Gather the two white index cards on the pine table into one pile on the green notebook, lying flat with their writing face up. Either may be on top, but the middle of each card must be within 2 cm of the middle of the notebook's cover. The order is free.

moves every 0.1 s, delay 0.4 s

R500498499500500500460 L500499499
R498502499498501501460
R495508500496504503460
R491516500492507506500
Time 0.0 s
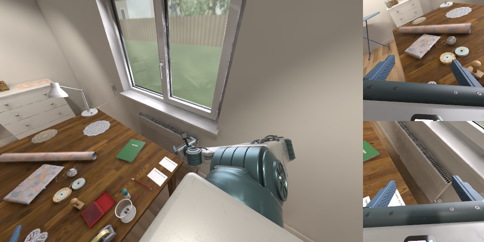C538 R502649382476550583587474541110e604607335 L332651272440529575579538548110e435658179

R487523501489509509500
R484528501486511511460
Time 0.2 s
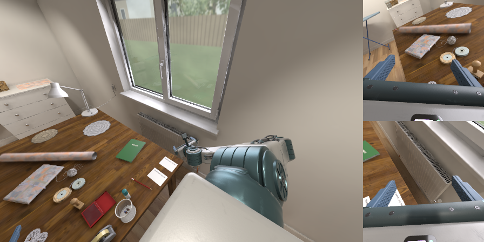C538 R502649382476550583587474541110e604607335 L332651272440529575579538548110e435658179

R482530501485512512460 L500499498
R482531501485512512460
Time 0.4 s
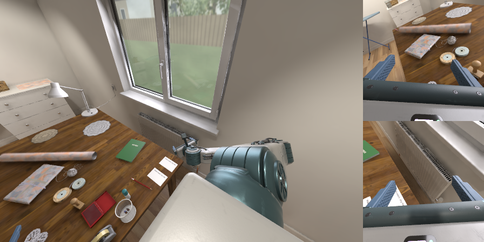C538 R501651382477552582589477539104e603610333 L332651272440529575579538548110e435658179

R482531501485512512468
R483531501485512511500
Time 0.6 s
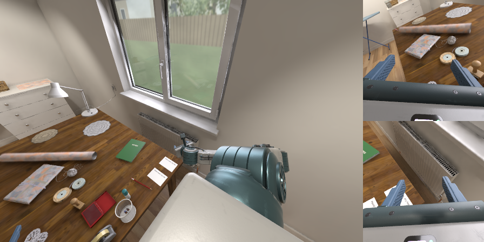C538 R498655383479557580592485535061e600618329 L332651272440529575579538548110e435658180

R483531501484512511500
R482531501484512512500
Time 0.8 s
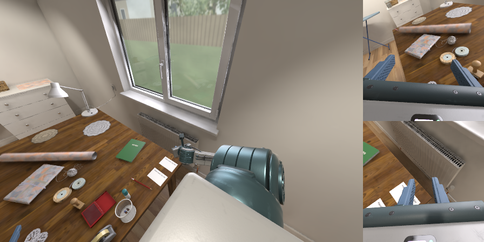C538 R495661383480562576595495529022e596626325 L332651272440529575579538548110e435658180

R482530502485512512500
R482530502485512512500
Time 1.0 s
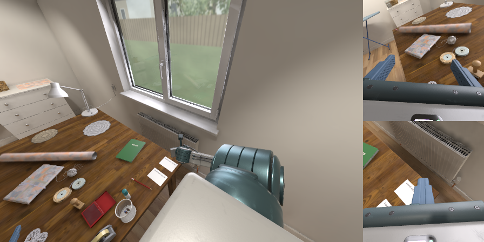C538 R493665384481566572597502524000e591632321 L332651272440529575579538548110e435658179

R483529501485512511500
R483528501484512511500
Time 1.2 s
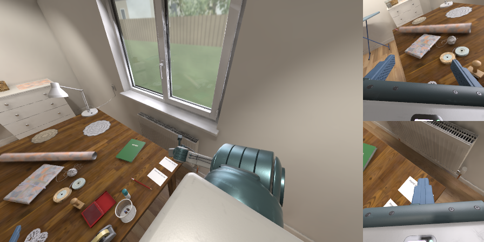C538 R489673384482573566598512514000e586637320 L332651272440529575579538548110e435658179

R483527501484512512500
R484526502485512512500
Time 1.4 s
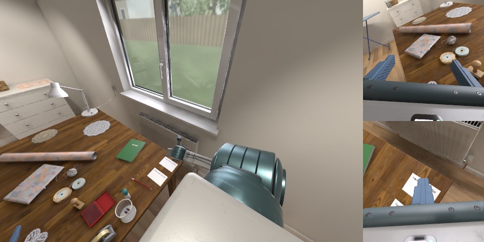C538 R486677384481577561598519508000e581640319 L332651272440529575579538548110e435658179

R485525502485512512500
R485523502485513512500
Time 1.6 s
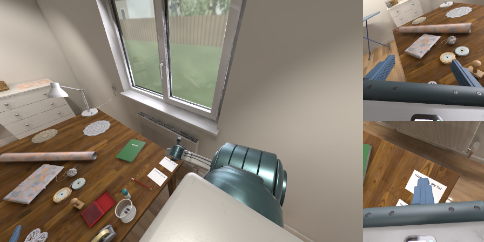C538 R482684385480582554596527496000e577643318 L332651272440529575579538548110e435658179

R485522501485513511500
R485521501485512511500
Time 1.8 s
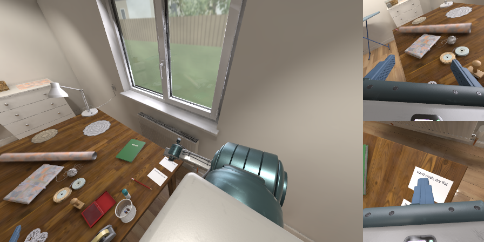C538 R479689385477585547593533486000e574645319 L332651272440529575579538548110e435658179

R486519501485511511500
R488515501488510510500
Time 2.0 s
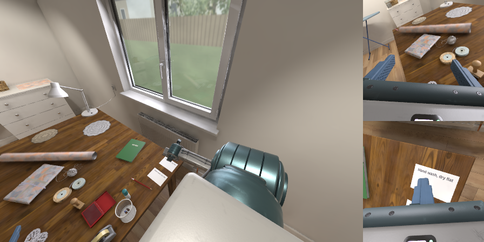C538 R477693386475587541589537476000e571646319 L332651272440529575579538548110e435658179

R491511501491508507500
R495506500494505504500
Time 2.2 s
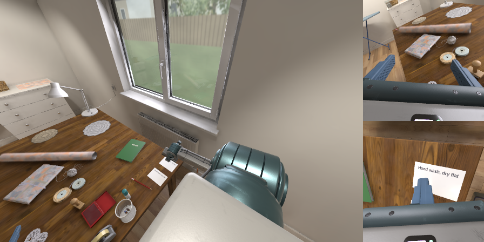C538 R474698386472589535584541465000e568647320 L332651272440529575579538548110e435658179

R498502499497502502500
R500500499
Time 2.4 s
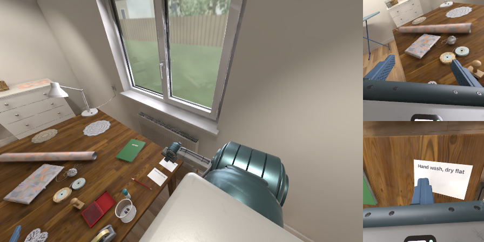C538 R472700386469590530580542458000e566647321 L332651272440529575579538548110e436658179

hold
hold
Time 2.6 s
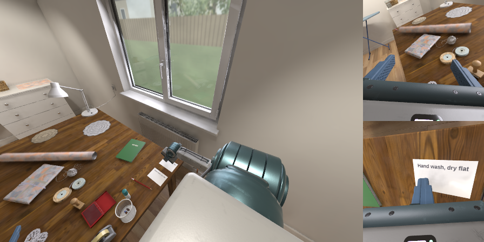C538 R470703387466590526575543450000e564647322 L332651272440529575579538548110e435658179

hold
hold
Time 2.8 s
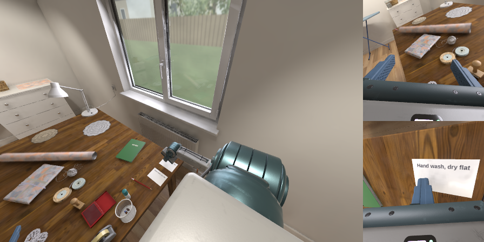C538 R469704387465590525574543448000e563648322 L332651272440529575579538548110e436658179

R500498499
R501497498
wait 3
R500500499
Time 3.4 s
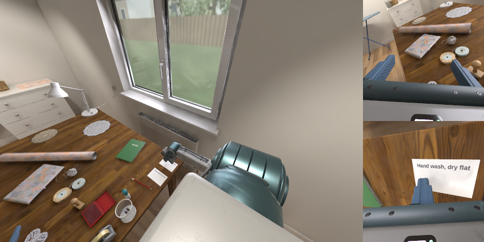C538 R469704387465590525574543448000e563648322 L332651272440529575579538548110e435658179

R501506500
R501513500
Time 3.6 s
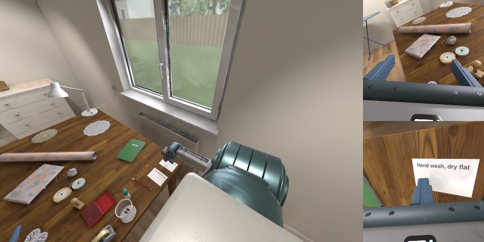C538 R469704387465590525574543448000e564647322 L332651272440529575579538548110e435658179

R502517500
R503516499500501500500
R506510496500502501500
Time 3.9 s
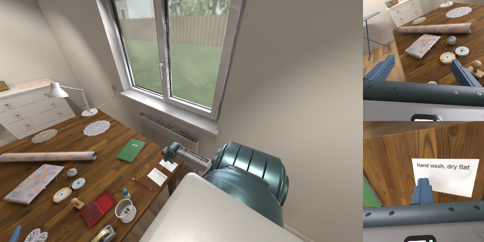C538 R469704387465590525574543448000e564647322 L332651272440529575579538548110e435658179

R510504493500504500500
R517502489500507500500
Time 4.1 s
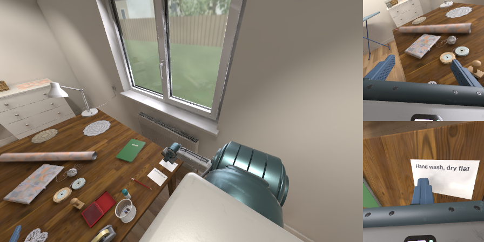C538 R470705387465590525574543448000e563648322 L332651272440529575579538548110e435658179

R523502486500509500500
R526502484500510500500
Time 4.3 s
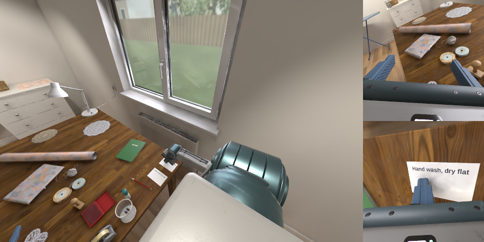C538 R470708387465590525574543448000e562649321 L332651272440529575579538548110e435658179

R527502484499510499500
R524502485499509499500
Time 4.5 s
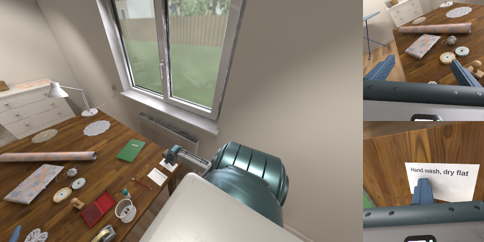C538 R471710386465590526573544447000e564649320 L332651272440529575579538548110e436658179

R520502488499507499500
R514502492500505499500
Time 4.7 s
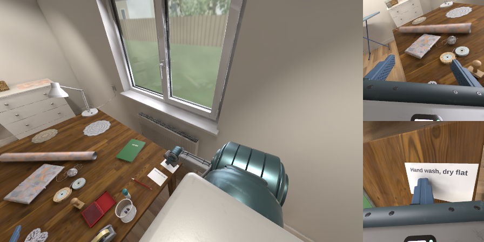C538 R473710385465590527571544445000e567648319 L332651272440529575579538548110e436658180

hold
R504502498
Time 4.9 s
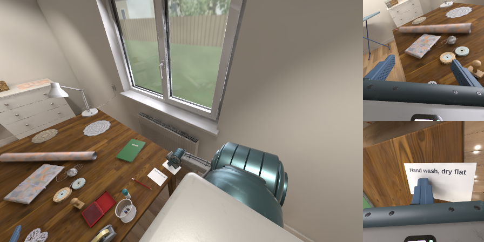C538 R478710382467590530566544440000e572647317 L332651272440529575579538548110e435658179

hold
hold
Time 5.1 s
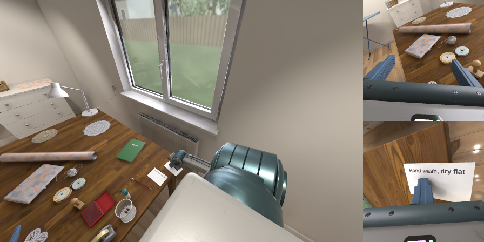C538 R482710380469590531563544437000e575646315 L332651272440529575579538548110e435658180

R505491497502500503500
R508482493506499506540
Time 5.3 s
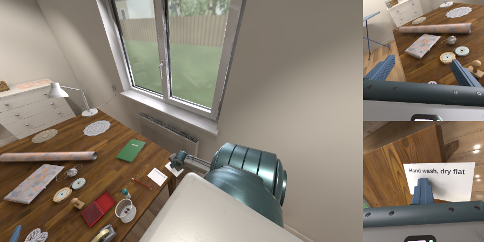C538 R483710379469590532562544435000e576645315 L332651272440529575579538548110e435658180

R516477485510498509540
R525480475511498511540
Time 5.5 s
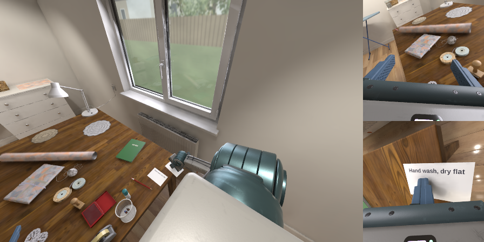C538 R483710379469590532562544435000e576645315 L332651272440529575579538548110e435658180

R531486468511498511540 L501498498
R532493466511498511532
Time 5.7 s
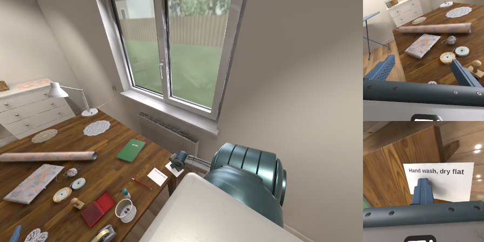C538 R484709378468589533561546436000e577645314 L332651272440529575579538548110e436658179

R525505473511498512500
R517518482511498512500
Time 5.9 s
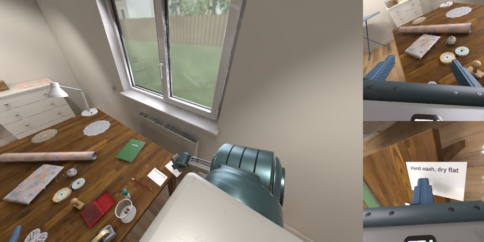C538 R487705376463585538559553440001e584641313 L332651272440529575579538548110e435658179

R508525491510498511500
R503526496509498508500
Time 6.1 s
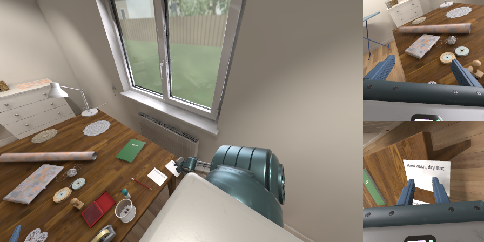C538 R492703370457579543556561444043e593636310 L332651272440529575579538548110e435658179

R500517498
R500508498
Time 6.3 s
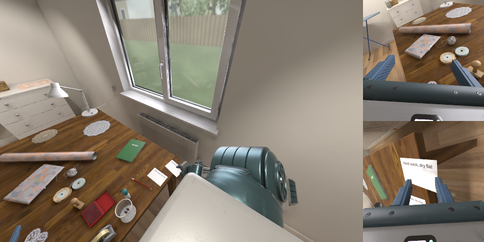C538 R496704366451573548552569449044e599632306 L331651272440529575579538548110e435658180

R500501499501500501500
hold
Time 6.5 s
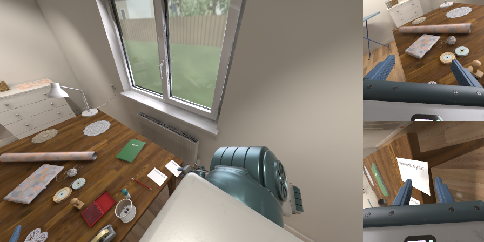C538 R498707365447568551548574453044e600633299 L331651272440529575579538548110e435658180

hold
hold
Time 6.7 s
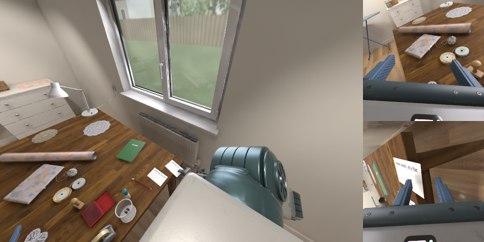C538 R498712365444563553546578457044e599635295 L332651272440529575579538548110e435658180

R495499505
R489499511499500500500
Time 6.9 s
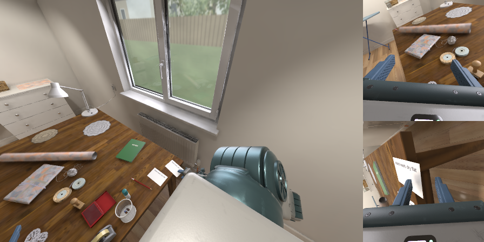C538 R498712365443563553546578457044e598636295 L332651272440529575579538548110e435658180

R485497515
R485494515
R490486510501500501500
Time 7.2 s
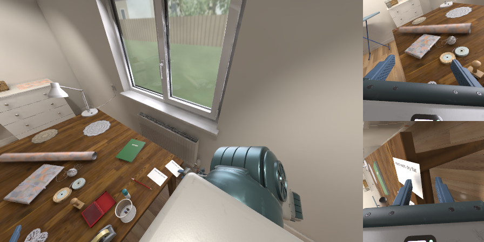C538 R498712365443563554546578457044e598636295 L332651272440529575579538548110e435658180

R495476505502500502500
R498469501503500502500
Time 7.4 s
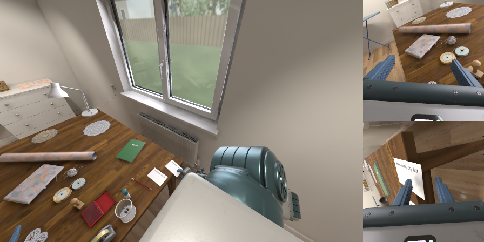C538 R496712366443563553546578457044e597637296 L332651272440529575579538548110e435658180

R499465501503500503500
R498467502503500503500
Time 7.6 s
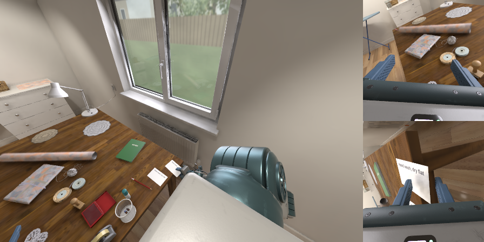C538 R493712369443563553546578456044e595638298 L332651272440529575579538548110e435658180

R497470503503500503500
R497480502
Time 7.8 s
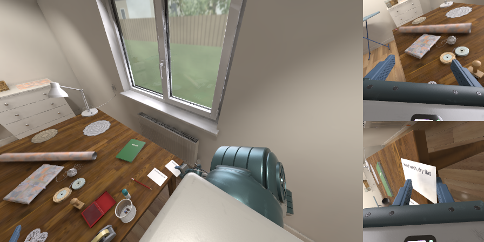C538 R492709370443562554545578457044e596637299 L332651272440529575579538548110e435658179

hold
R500496499
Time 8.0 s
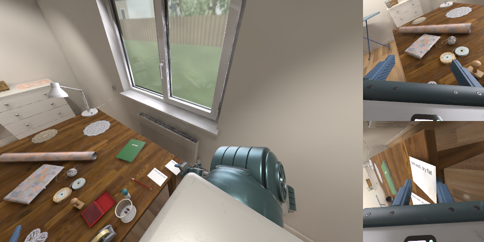C538 R492703371442560555544580459044e598635302 L332651272440529575579538548110e435658180

R500498499500500500460
R500498499500500500460
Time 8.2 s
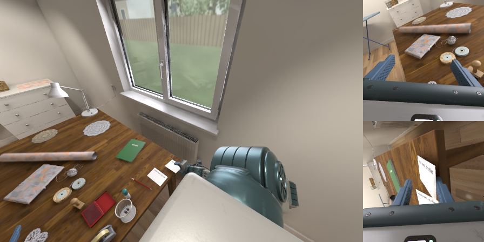C538 R491699371441559555543581460044e600632304 L332651272440529575579538548110e435658180

R500498499500500500460
hold
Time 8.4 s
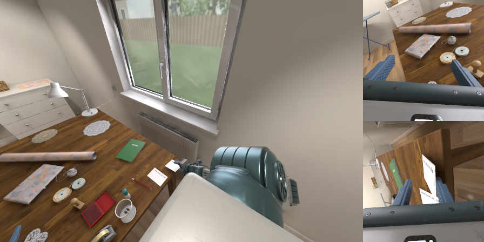C538 R491695371440558556542582460044e601631305 L332651272440529575579538548110e435658179

R501499499500500500464
hold
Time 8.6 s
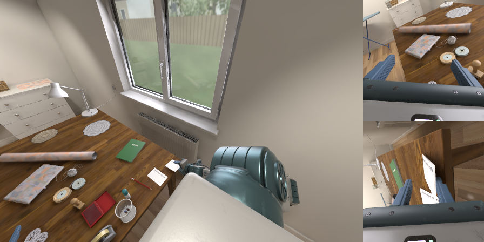C538 R491695371440558556542582460044e601631305 L332651272440529575579538548110e435658180

R500498500
R497493503501500501500
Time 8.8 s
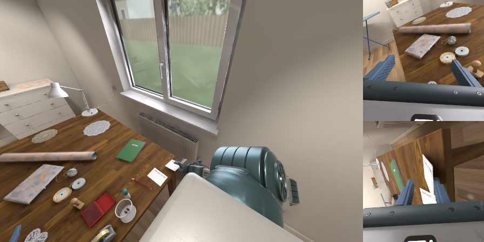C538 R491695371440558556542582460025e601631305 L332651272440529575579538548110e435658180

R493487506
R490482509502500502500
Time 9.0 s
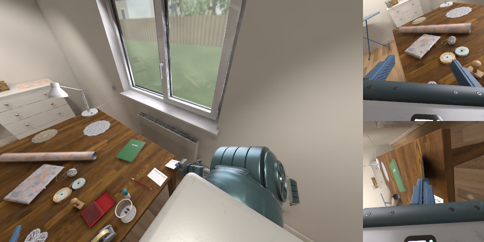C538 R491695371440558556542582460000e601631305 L332651272440529575579538548110e435658180

R489481509502500502500
R492486507
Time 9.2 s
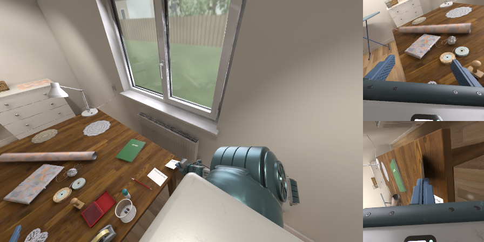C538 R491695372440558556542582460000e601631305 L332651272440529575579538548110e435658180

hold
hold
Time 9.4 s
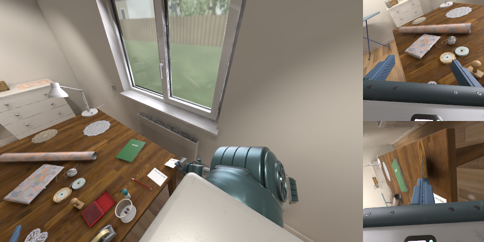C538 R490693373440557556541582461000e600631306 L332651272440529575579538548110e435658180

R501498499
hold
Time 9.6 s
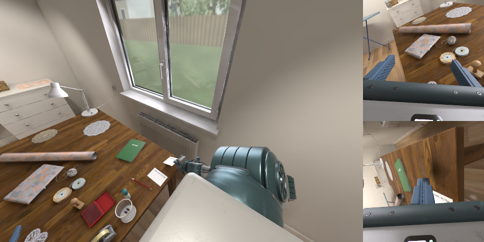C538 R487690375439555557540583462000e600631308 L332651272440529575579538548110e435658179

R499498500
R489498504501498500500
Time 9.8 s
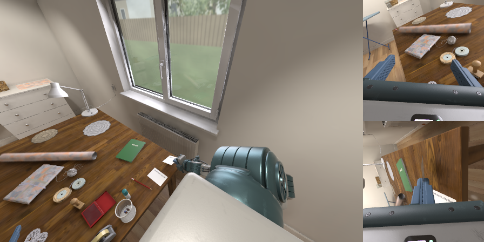C538 R487689375439555557540584462000e600630309 L332651272440529575579538548110e435658179

R477498510501497501500
R461498517500495501500
R449497522500494501500
R442497525500493500500
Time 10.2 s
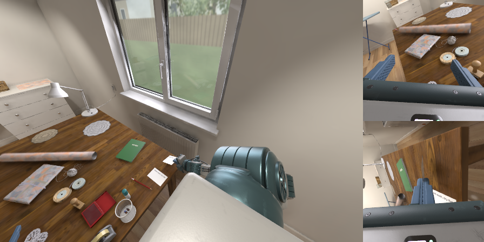C538 R487688375439555557540584462000e599630310 L332651272440529575579538548110e435658180

R440497526501492500500
R440496527501492500500
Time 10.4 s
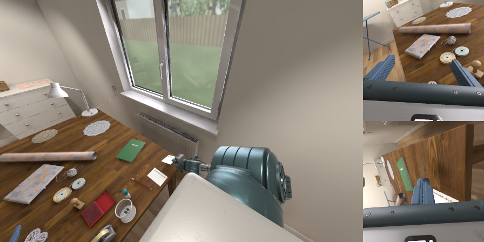C538 R484689377438554556540584463000e597633310 L332651272440529575579538548110e435658180

R440496527501492501500
R439496526500492501500
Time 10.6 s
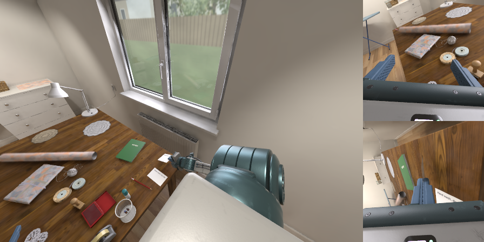C538 R475688381436554554541584465000e589638311 L332651272440529575579538548110e435658180

R439496526500492501500
R440496526501492500500
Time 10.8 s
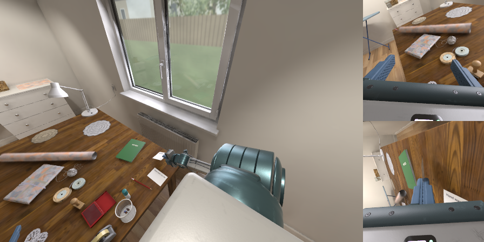C538 R467688384434554552542584466000e579644313 L332651272440529575579538548110e435658180

R440496527501492500500
R440497526501492500500
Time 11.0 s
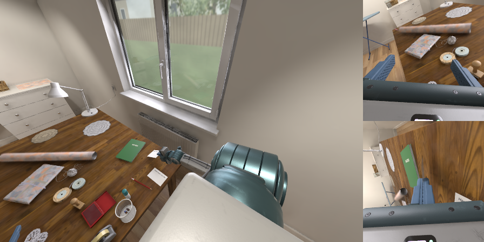C538 R454688390431554548544584469000e568649315 L332651272440529575579538548110e435658179

R441497526501492501500
R444499525501492501500
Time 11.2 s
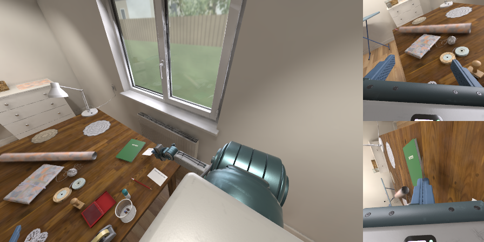C538 R443688395428553545545585471000e556652318 L332651272440529575579538548110e435658179

R448501523501492501500
R457503519500493500500
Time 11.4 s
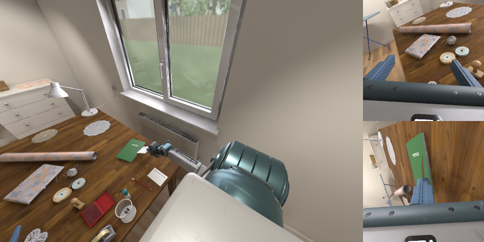C538 R433687400426553542546585474000e545653321 L332651272440529575579538548110e436658179

R466506515500494500500
R476509511500494500500
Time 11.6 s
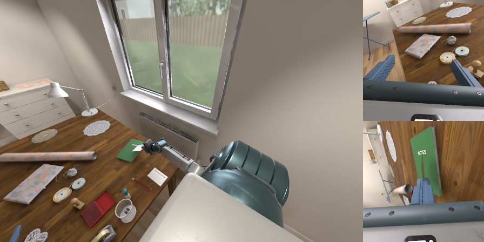C538 R422687405424552538547585476000e533652325 L332651272440529575579538548110e436658179

R482510507501495500500
R490506504
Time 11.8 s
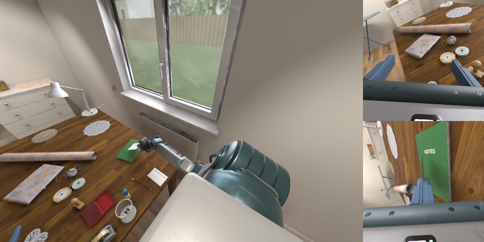C538 R415687408422552535547586479000e522650328 L332651272440529575579538548110e436658179

hold
R500499500
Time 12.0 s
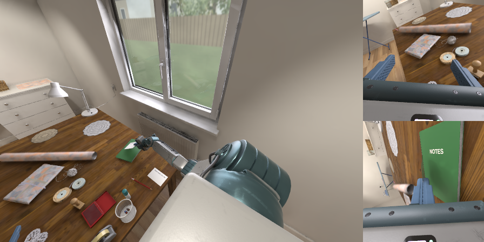C538 R406689412420552531548586481000e514646331 L332651272440529575579538548110e436658179

R501499499500500500500
hold
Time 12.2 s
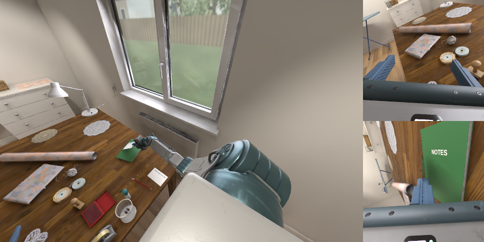C538 R402691413419552528549586483000e508644334 L332651272440529575579538548110e436658179

hold
R501498499500500500526
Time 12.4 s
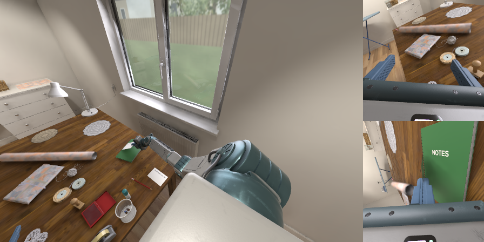C538 R401692414419551528549586484000e506643334 L332651272440529575579538548110e436658179

R501498499
hold
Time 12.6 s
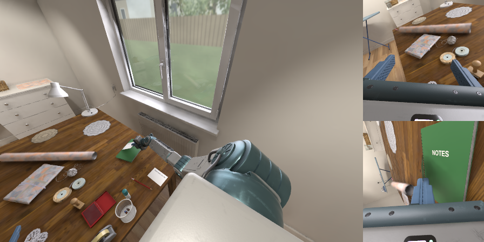C538 R401692414419551528549586484000e506643334 L332651272440529575579538548110e436658179

hold
hold
hold
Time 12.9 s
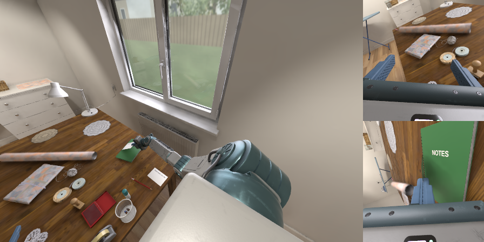C538 R401692414419552528549586484000e506643334 L332651272440529575579538548110e436658179

R501500499
R503507499498500496500
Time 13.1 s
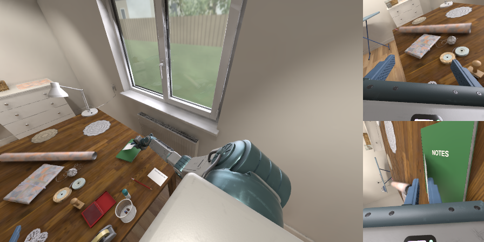C538 R401692414419552528549586484026e506643334 L332651272440529575579538548110e436658179

R505514498496499491500
R506519498495499487500
R506520497495500485500
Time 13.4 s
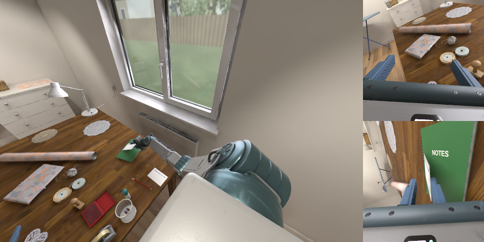C538 R401692414419552528549586484026e506643334 L332651272440529575579538548110e436658179

R507518497496500487500
R509515496496500489500
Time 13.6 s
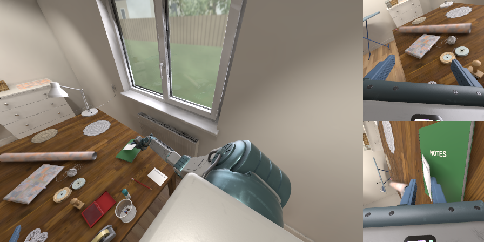C538 R401693414420553528550585483026e506643335 L332651272440529575579538548110e436658179

R512508495
R516502493
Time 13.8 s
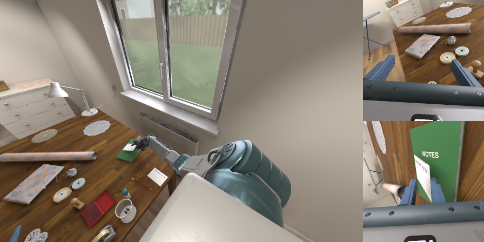C538 R402697414425561525558579481026e504641335 L332651272440529575579538548110e436658179

R522496492499500496500
R524489491498500494500
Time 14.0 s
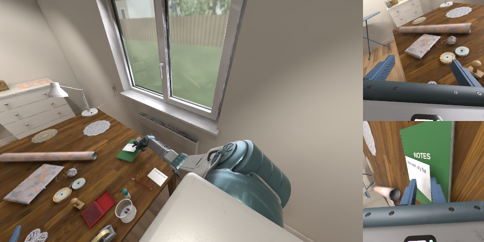C538 R403701413430567523564574479026e502640336 L332651272440529575579538548110e436658179

R527481491498500492500
R528475490497500491500
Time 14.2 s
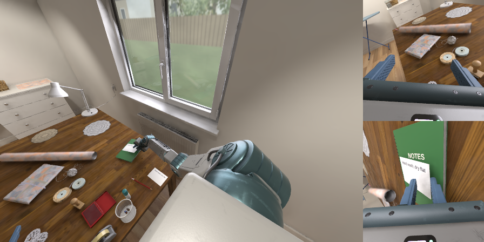C538 R406703413433570522567571477026e502640336 L332651272440529575579538548110e436658179

R526473491497500492500
R522475492497500493500
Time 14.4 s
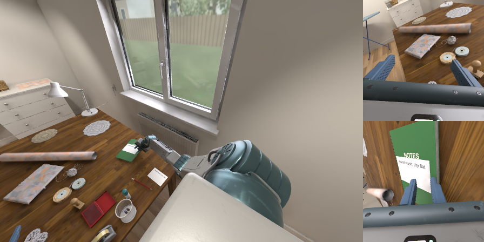C538 R409702411434572522568569477026e505642335 L332651272440529575579538548110e436658179

R514484494
hold
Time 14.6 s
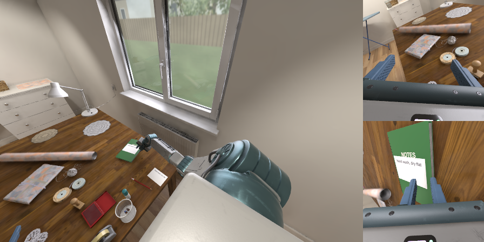C538 R414699410438576521572566476026e510644334 L332651272440529575579538548110e436658179

hold
R501498500
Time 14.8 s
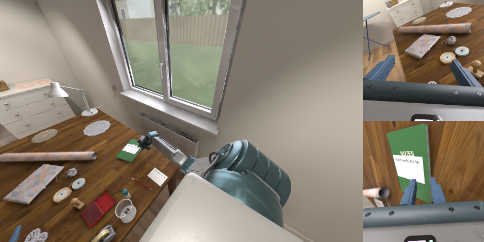C538 R418694408442579520575561475026e514645334 L332651272440529575579538548110e436658179

hold
hold
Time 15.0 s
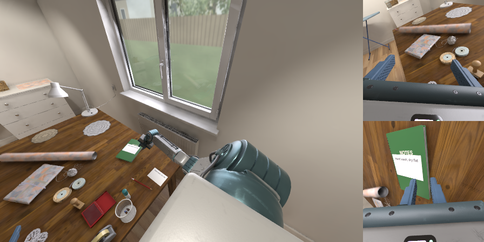C538 R420692408444581519576559474026e517645335 L332651272440529575579538548110e436658179

hold
R507499489500501499474
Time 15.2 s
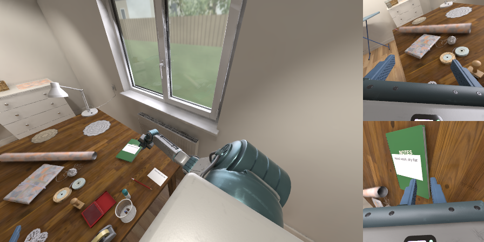C538 R421692407444581518576559474026e517645335 L332651272440529575579538548110e436658179

R515500478499503498500
R525501464499505497500
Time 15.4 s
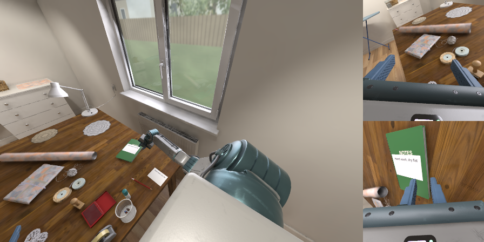C538 R421691408444581518576559474026e517645335 L332651272440529575579538548110e436658179

R531500455498506496500
R535500449498507496500
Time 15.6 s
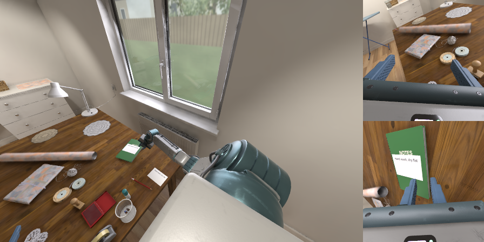C538 R421691407444581518576559474026e517645335 L332651272440529575579538548110e436658179

R537501447498507496500
R537504447498507495500
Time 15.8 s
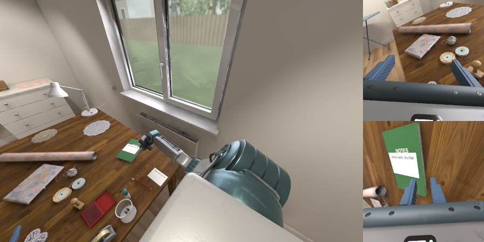C538 R423692405445581519577558473026e520647333 L332651272440529575579538548110e436658179

R537507448497507495500
R534511452497508495500
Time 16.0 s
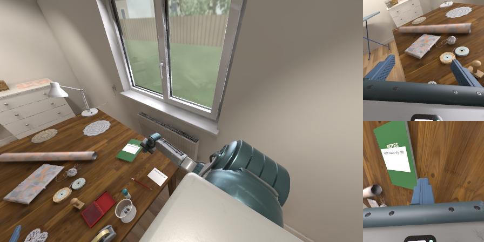C538 R429692395448583520577555469000e527650328 L332651272440529575579538548110e436658179

R530517456497508495500
R525523463498507495500
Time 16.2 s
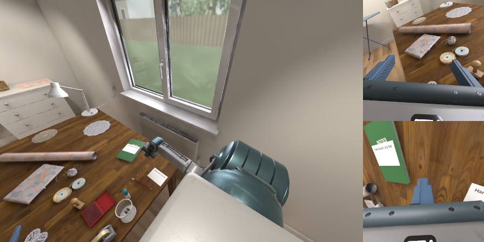C538 R434692389451584521577554466000e534653323 L332651272440529575579538548110e436658179

R521527469498507495500
R517526477498506496500
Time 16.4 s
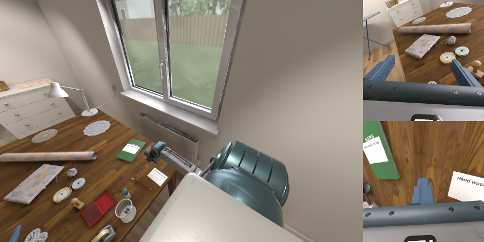C538 R441693380454586522577551462000e540655316 L332651272440529575579538548110e436658179

R512523483498505497500
R508515490499503498500
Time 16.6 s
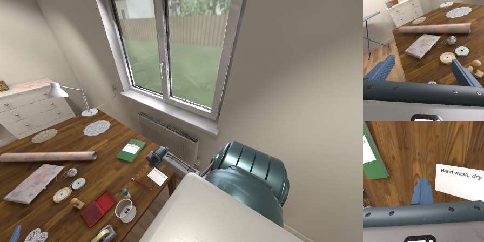C538 R446696372458588523576548457000e545657310 L332651272440529575579538548110e436658179

hold
hold
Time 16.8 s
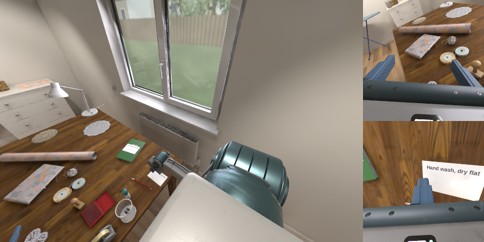C538 R451702365462589524576545452000e547658304 L332651272440529575579538548110e436658180

hold
R500506501500501500500
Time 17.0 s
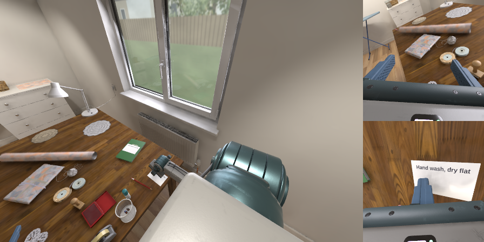C538 R453706362465590524575543449000e548659300 L332651272440529575579538548110e436658180

R500511501499502500500
R503510498
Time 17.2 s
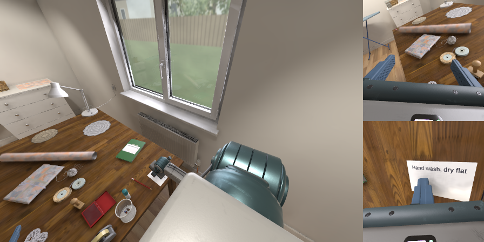C538 R453707362465591524575542449000e548659299 L332651272440529575579538548110e436658179

R508505494
R516503489
R522503485
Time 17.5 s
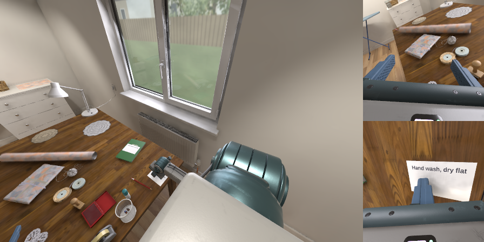C538 R453708362465591524575542449000e548659299 L332651272440529575579538548110e436658179

R525503483
R526504482
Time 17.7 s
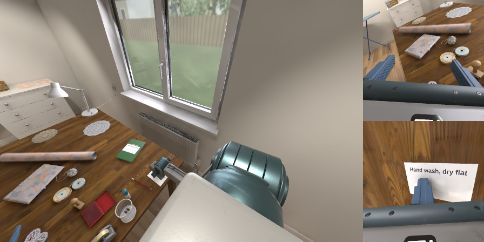C538 R453710362465591524574542448000e548659299 L332651272440529575579538548110e436658180

R523504484
R519503486
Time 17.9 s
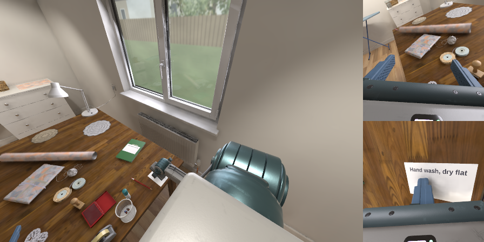C538 R455710361465590525574543448000e550659298 L332651272440529575579538548110e436658180

R513503491
R508503495
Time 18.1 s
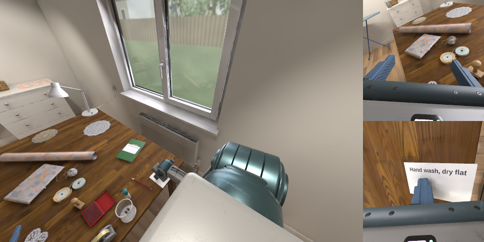C538 R458710359465590525574543448000e554658296 L332651272440529575579538548110e436658180

hold
hold
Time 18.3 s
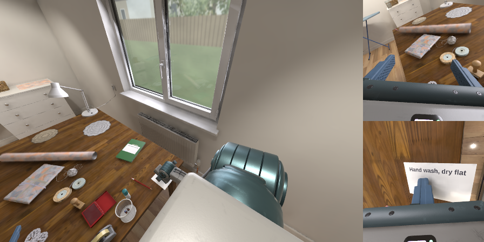C538 R462710356465590525574543448000e558658294 L332651272440529575579538548110e435658180

hold
R506492497502500503500
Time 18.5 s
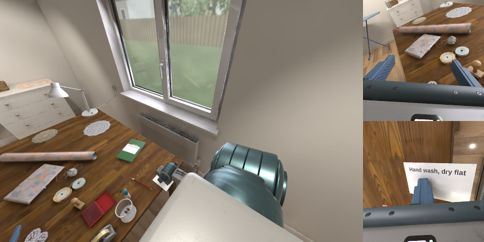C538 R465710354465590525574543448000e561657293 L332651272440529575579538548110e435658180

R510482494505500507540
R519477487508500510540
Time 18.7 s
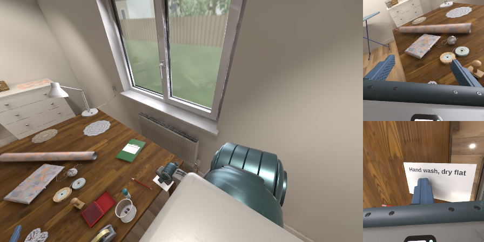C538 R465710354465590525574543448000e562657293 L332651272440529575579538548110e436658180

R528479479509500512540
R535486473509500513540
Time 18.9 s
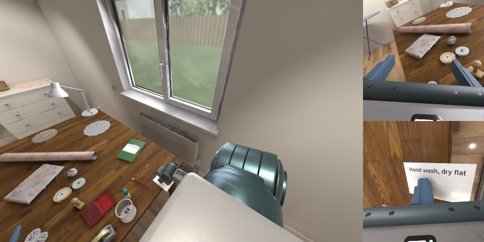C538 R465710354465590525574543448000e562657293 L332651272440529575579538548110e436658180

R536492472510500513500
R529505478510500514500
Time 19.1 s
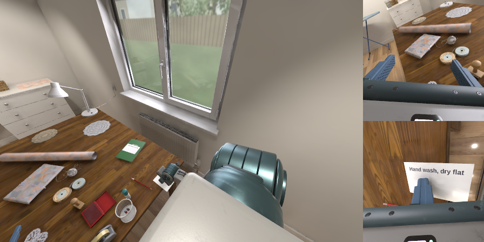C538 R467708353462589527572546449000e566656291 L332651272440529575579538548110e436658179

R520518485510500514500
R510525492509500513500
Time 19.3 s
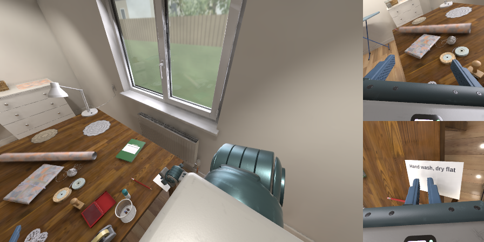C538 R469705351458586530570552450014e574653288 L332651272440529575579538548110e436658179

R504525497507500510500
R501517499504500506500
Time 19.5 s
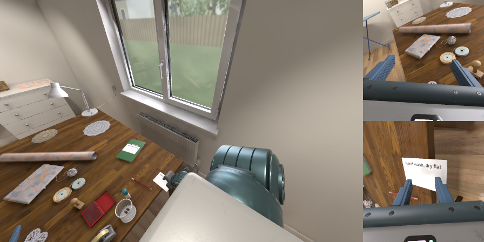C538 R477702345450579536564562454043e584648283 L332651272440529575579538548110e435658180

R500508499502500503500 L501499499
hold
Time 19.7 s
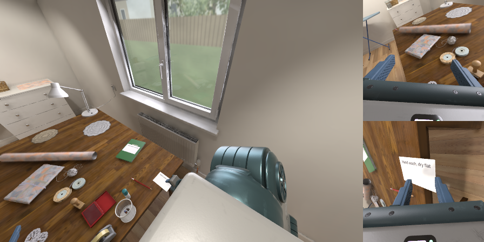C538 R481705343443572541558570458043e589644278 L331651272440529575579538548110e435658180

hold
hold
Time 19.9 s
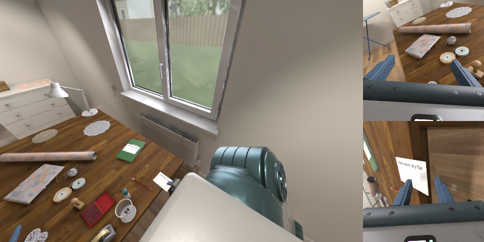C538 R482710342439566544553575462043e589644274 L331651272440529575579538548110e435658180

R495500505500499500500
R488500511
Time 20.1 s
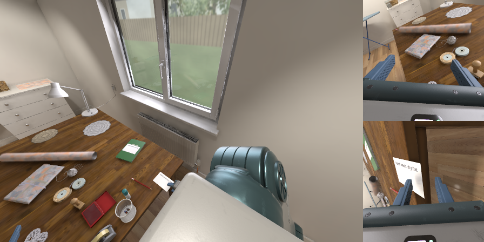C538 R482712342437564545552577463043e589644273 L332651272440529575579538548110e435658180

R484499514
R483496513
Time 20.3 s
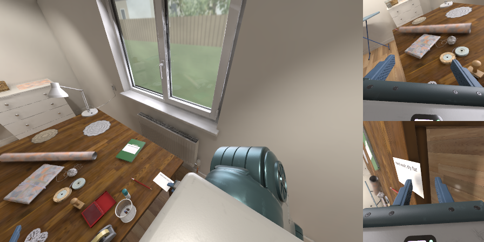C538 R482712342437563545551578463043e589644273 L332651272440529575579538548110e435658180

R489487508501500501500
R494476504502500502500
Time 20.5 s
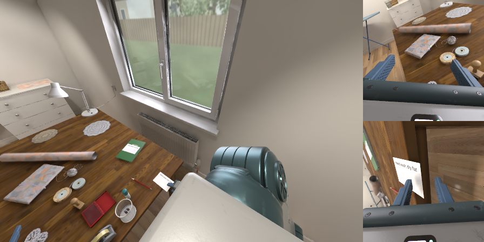C538 R481712342437563545551578463043e588644274 L332651272440529575579538548110e435658180

R499468501503500503500
R499466501503500503500
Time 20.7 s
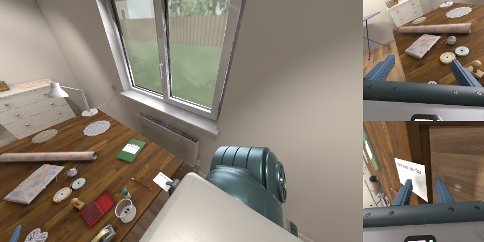C538 R478712344436563544551578464043e586646276 L332651272440529575579538548110e435658180

R497467501502500503500
R496470502502500503500
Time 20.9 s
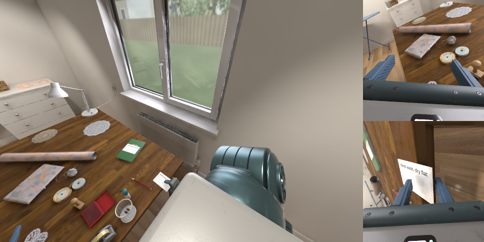C538 R476711346436563545551578464043e584647277 L332651272440529575579538548110e435658179

R497480502
hold
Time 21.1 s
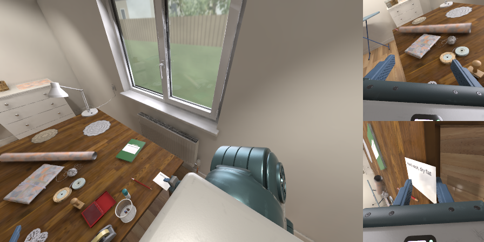C538 R476707347436562545551579465043e586646278 L332651272440529575579538548110e436658179

hold
R501498499500500501460
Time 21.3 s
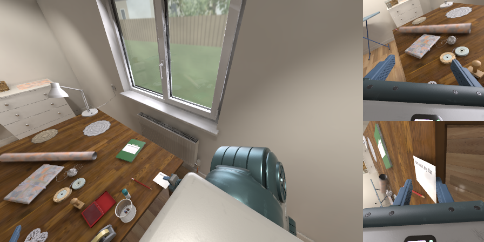C538 R475700347434559546549580466043e588645279 L332651272440529575579538548110e435658180

R501499499500500501460
R501499499500500500460
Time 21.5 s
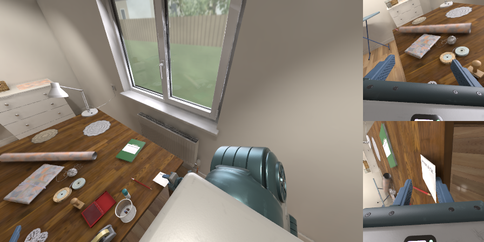C538 R474696347434558547548581467043e589645280 L332651272440529575579538548110e435658180

hold
R500499500500500500473
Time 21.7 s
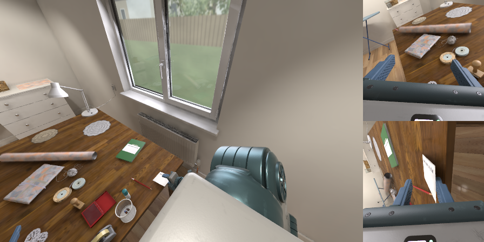C538 R474695348433558547548582467043e589644280 L332651272440529575579538548110e435658180

hold
R500498500
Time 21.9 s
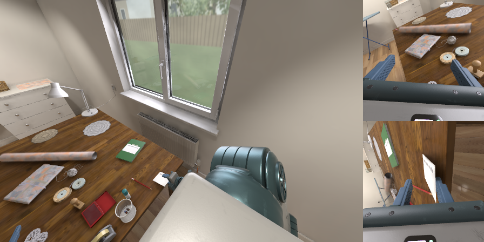C538 R474695347433558547547582467043e589644280 L332651272440529575579538548110e435658180

R497493502501500501500
R492487505
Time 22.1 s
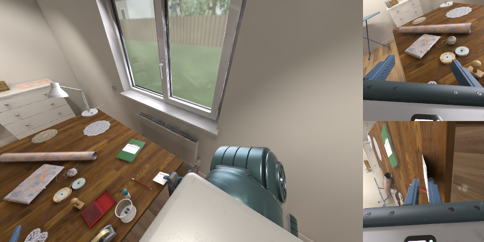C538 R474695347433558547547582467016e589644280 L332651272440529575579538548110e435658180

R489482508502500502500
R488481508502500502500
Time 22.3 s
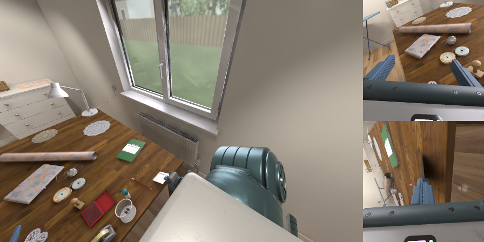C538 R474695348433558547547582467000e589644280 L332651272440529575579538548110e435658180

R492486506
hold
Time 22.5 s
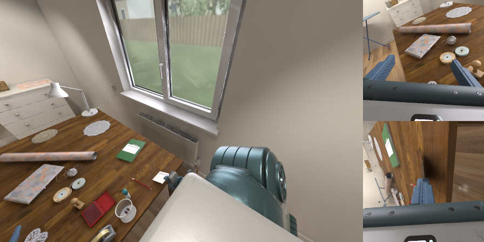C538 R473694348433557547547582467000e589644280 L332651272440529575579538548110e435658180

hold
hold
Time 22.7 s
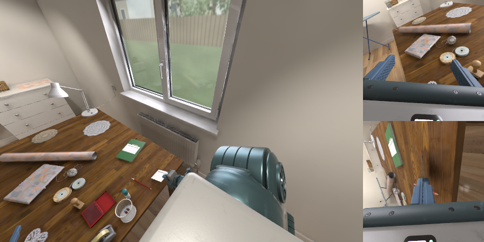C538 R471691349432556548546583468000e588645281 L332651272440529575579538548110e435658180

R492498507500499501500
R481498517500498501500
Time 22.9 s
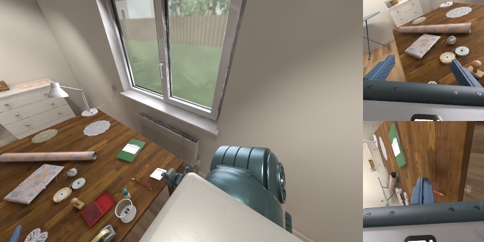C538 R470689351432555548545584469000e587646283 L332651272440529575579538548110e435658180

R468498529500497501500
R460498537500496500500
R455497542500495500500
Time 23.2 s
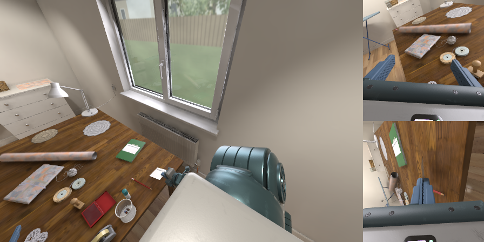C538 R470689351432555548545584469000e587646283 L332651272440529575579538548110e435658180

R453496544501495501500
R453496544501495501500
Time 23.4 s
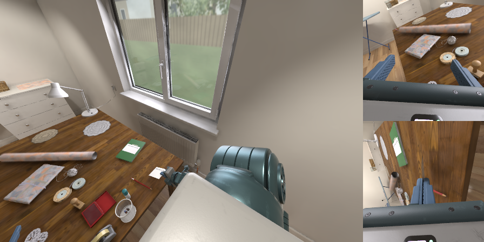C538 R468688352431554548545584469000e584647286 L332651272440529575579538548110e435658180

R453496544501495501500
R452496544500494501500
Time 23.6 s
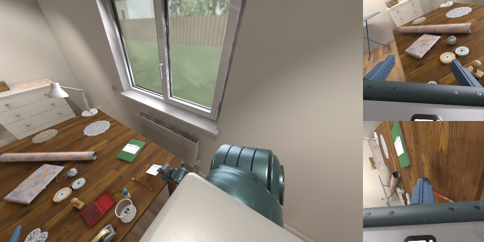C538 R460688359430554546545584470000e578650291 L332651272440529575579538548110e435658180

R452496544500494501500
R452496544500495501500
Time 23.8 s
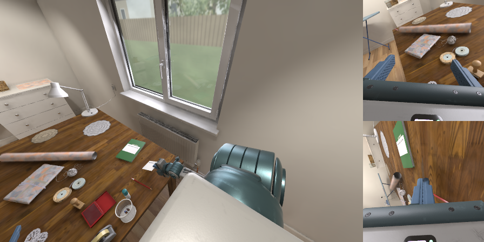C538 R452688367428554544546584472000e570653297 L332651272440529575579538548110e436658179

R453496544500495500500
R453496544501495500500
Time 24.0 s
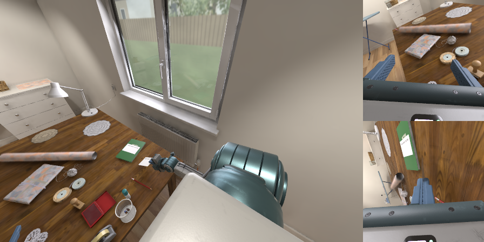C538 R444688375426553542546585474000e561655304 L332651272440529575579538548110e436658179

R453496543501495501500
R456498541501495501500
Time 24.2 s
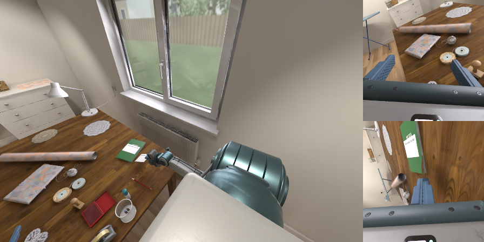C538 R435687383425553539547585475000e551656310 L332651272440529575579538548110e436658179

R460501537500495501500
R467504531500496500500
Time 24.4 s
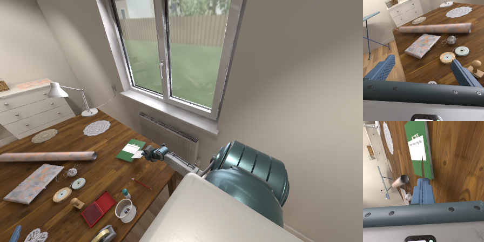C538 R426687390423553537547585477000e541655316 L332651272440529575579538548110e436658179

R474506524500496500500
R481508518501497500500
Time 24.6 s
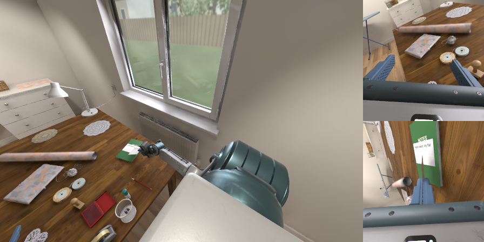C538 R418687398422552534548585479000e531653321 L332651272440529575579538548110e436658179

R486509513501497500500
R492507507
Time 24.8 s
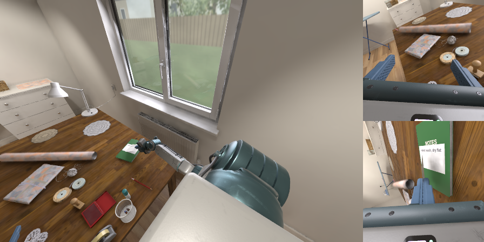C538 R410687405420552532548586481000e521650327 L332651272440529575579538548110e436658179

R497503503500499500500
hold
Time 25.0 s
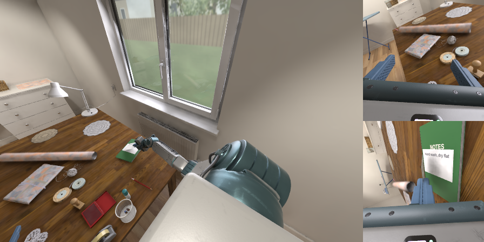C538 R405688410420552530548586482000e514647331 L332651271440529575579538548110e436658179

hold
hold
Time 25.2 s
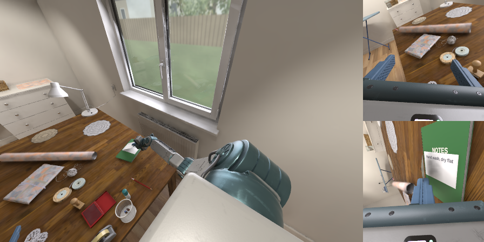C538 R402690413419551528548586483000e509644333 L332651271440529575579538548110e436658179

R501498499500500500526
hold
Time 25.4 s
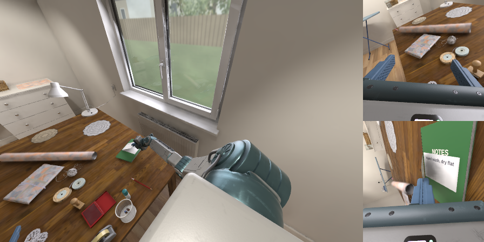C538 R401692413419551528549586483000e507643334 L332651271440529575579538548110e436658179

hold
hold
hold
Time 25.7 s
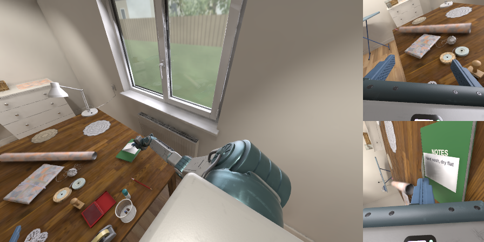C538 R401692414419551528549586483000e507643334 L332651271440529575579538548110e436658179

hold
R501499499
R502506499499500496500
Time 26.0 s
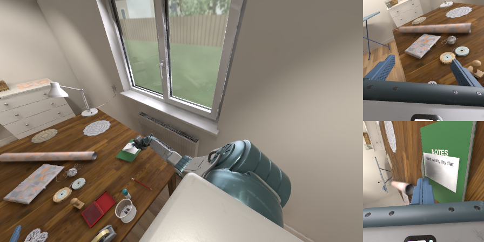C538 R401692414419551527549586483007e507643334 L332651271440529575579538548110e436658179

R504513498497500491500
R505519498495500487500
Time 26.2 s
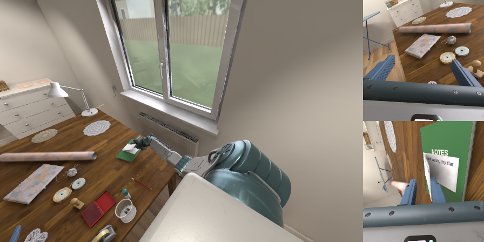C538 R401692414419551527549586483026e507643334 L332651271440529575579538548110e436658179

R507521497495500485500
R507518497495500486500
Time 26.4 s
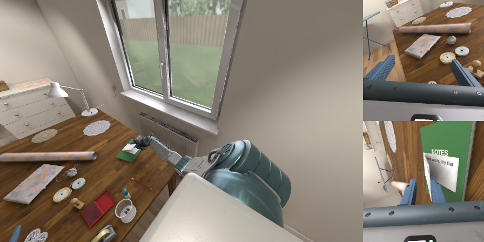C538 R401692414419552527549586483026e507643334 L332651272440529575579538548110e436658179

R509515496497500489500
R512509495498500494500
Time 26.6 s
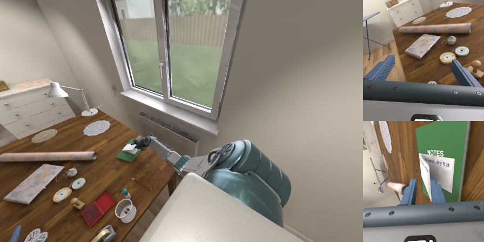C538 R402695413422557526554582482026e506643334 L332651272440529575579538548110e436658179

R517503493499500497540
R522494492498500496540
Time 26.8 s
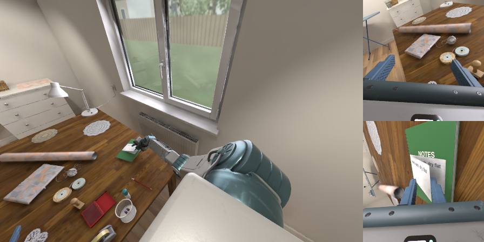C538 R403698413426563525559578480026e504641335 L332651272440529575579538548110e436658179

R527487490498500493540
R529476490497500490540
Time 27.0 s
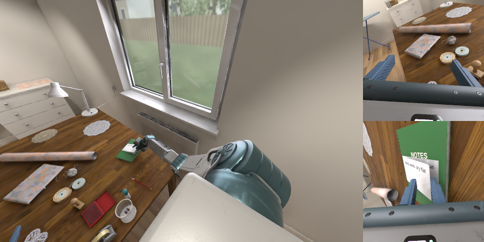C538 R405701413432569523566572478026e502641336 L332651271440529575579538548110e436658179

R531467489496500489521
R532461488496500489500
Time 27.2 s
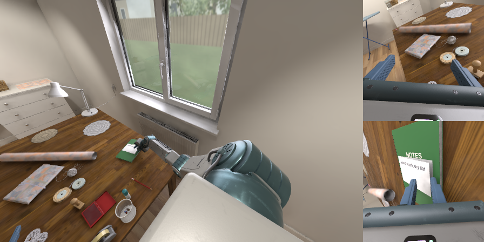C538 R407702412433570523567571477026e504642335 L332651271440529575579538548110e436658179

R533460488496500489500
R529463489496500490500
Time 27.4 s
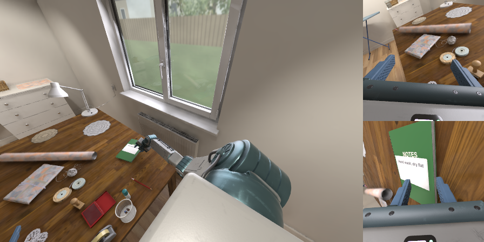C538 R412700410436574522570567476060e509644334 L332651271440529575579538548110e436658179

R525469491497500491500
R515480494
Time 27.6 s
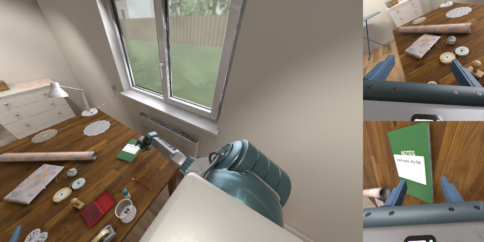C538 R416696409440578520573563475066e513645334 L332651271440529575579538548110e436658179

hold
R502497498
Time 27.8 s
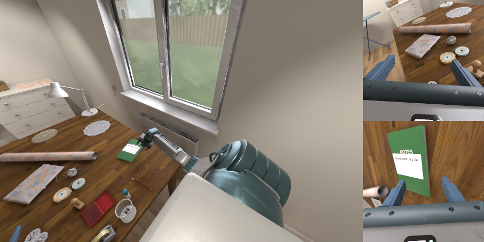C538 R422689407446582519577558474070e518645335 L332651272440529575579538548110e436658179

hold
hold
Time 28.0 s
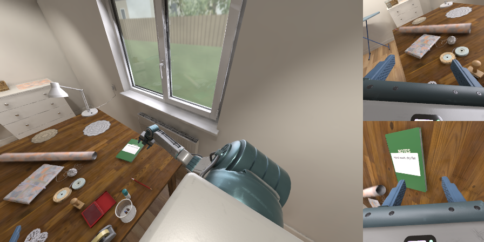C538 R426683405450585517580553472070e521645336 L332651272440529575579538548110e436658179

hold
hold
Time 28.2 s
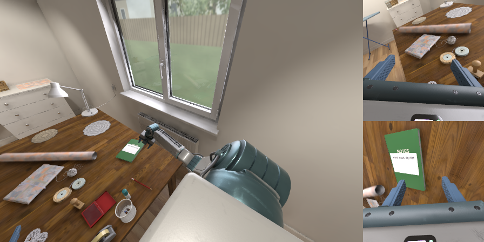C538 R428681405452586517582551472070e522645336 L332651272440529575579538548110e436658179

hold
hold
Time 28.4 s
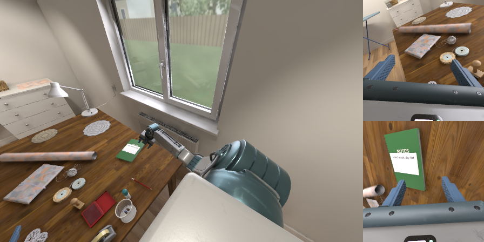C538 R428681404452586516582550472070e523645336 L332651272440529575579538548110e436658179

hold
hold
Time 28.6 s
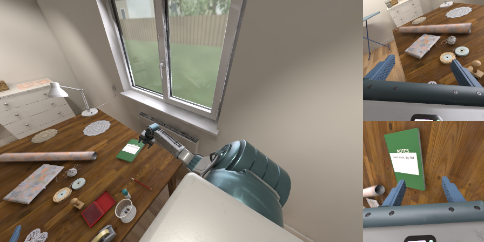C538 R428681404452586516582550472070e523645336 L332651272440529575579538548110e436658179

hold
hold
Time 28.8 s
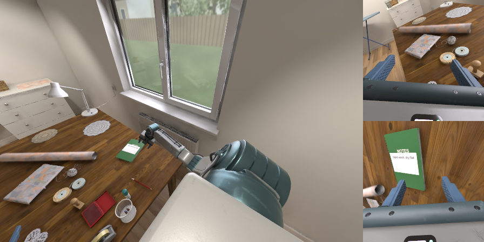C538 R428681404452586516582551472070e523645336 L332651272440529575579538548110e436658179

hold
hold
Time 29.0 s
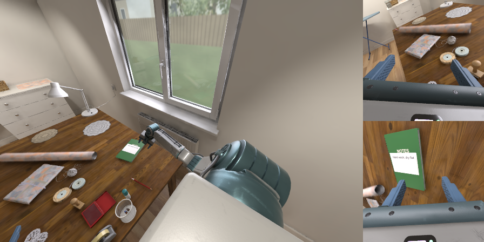C538 R428681404452586516582551472070e523645336 L332651272440529575579538548110e436658179

done
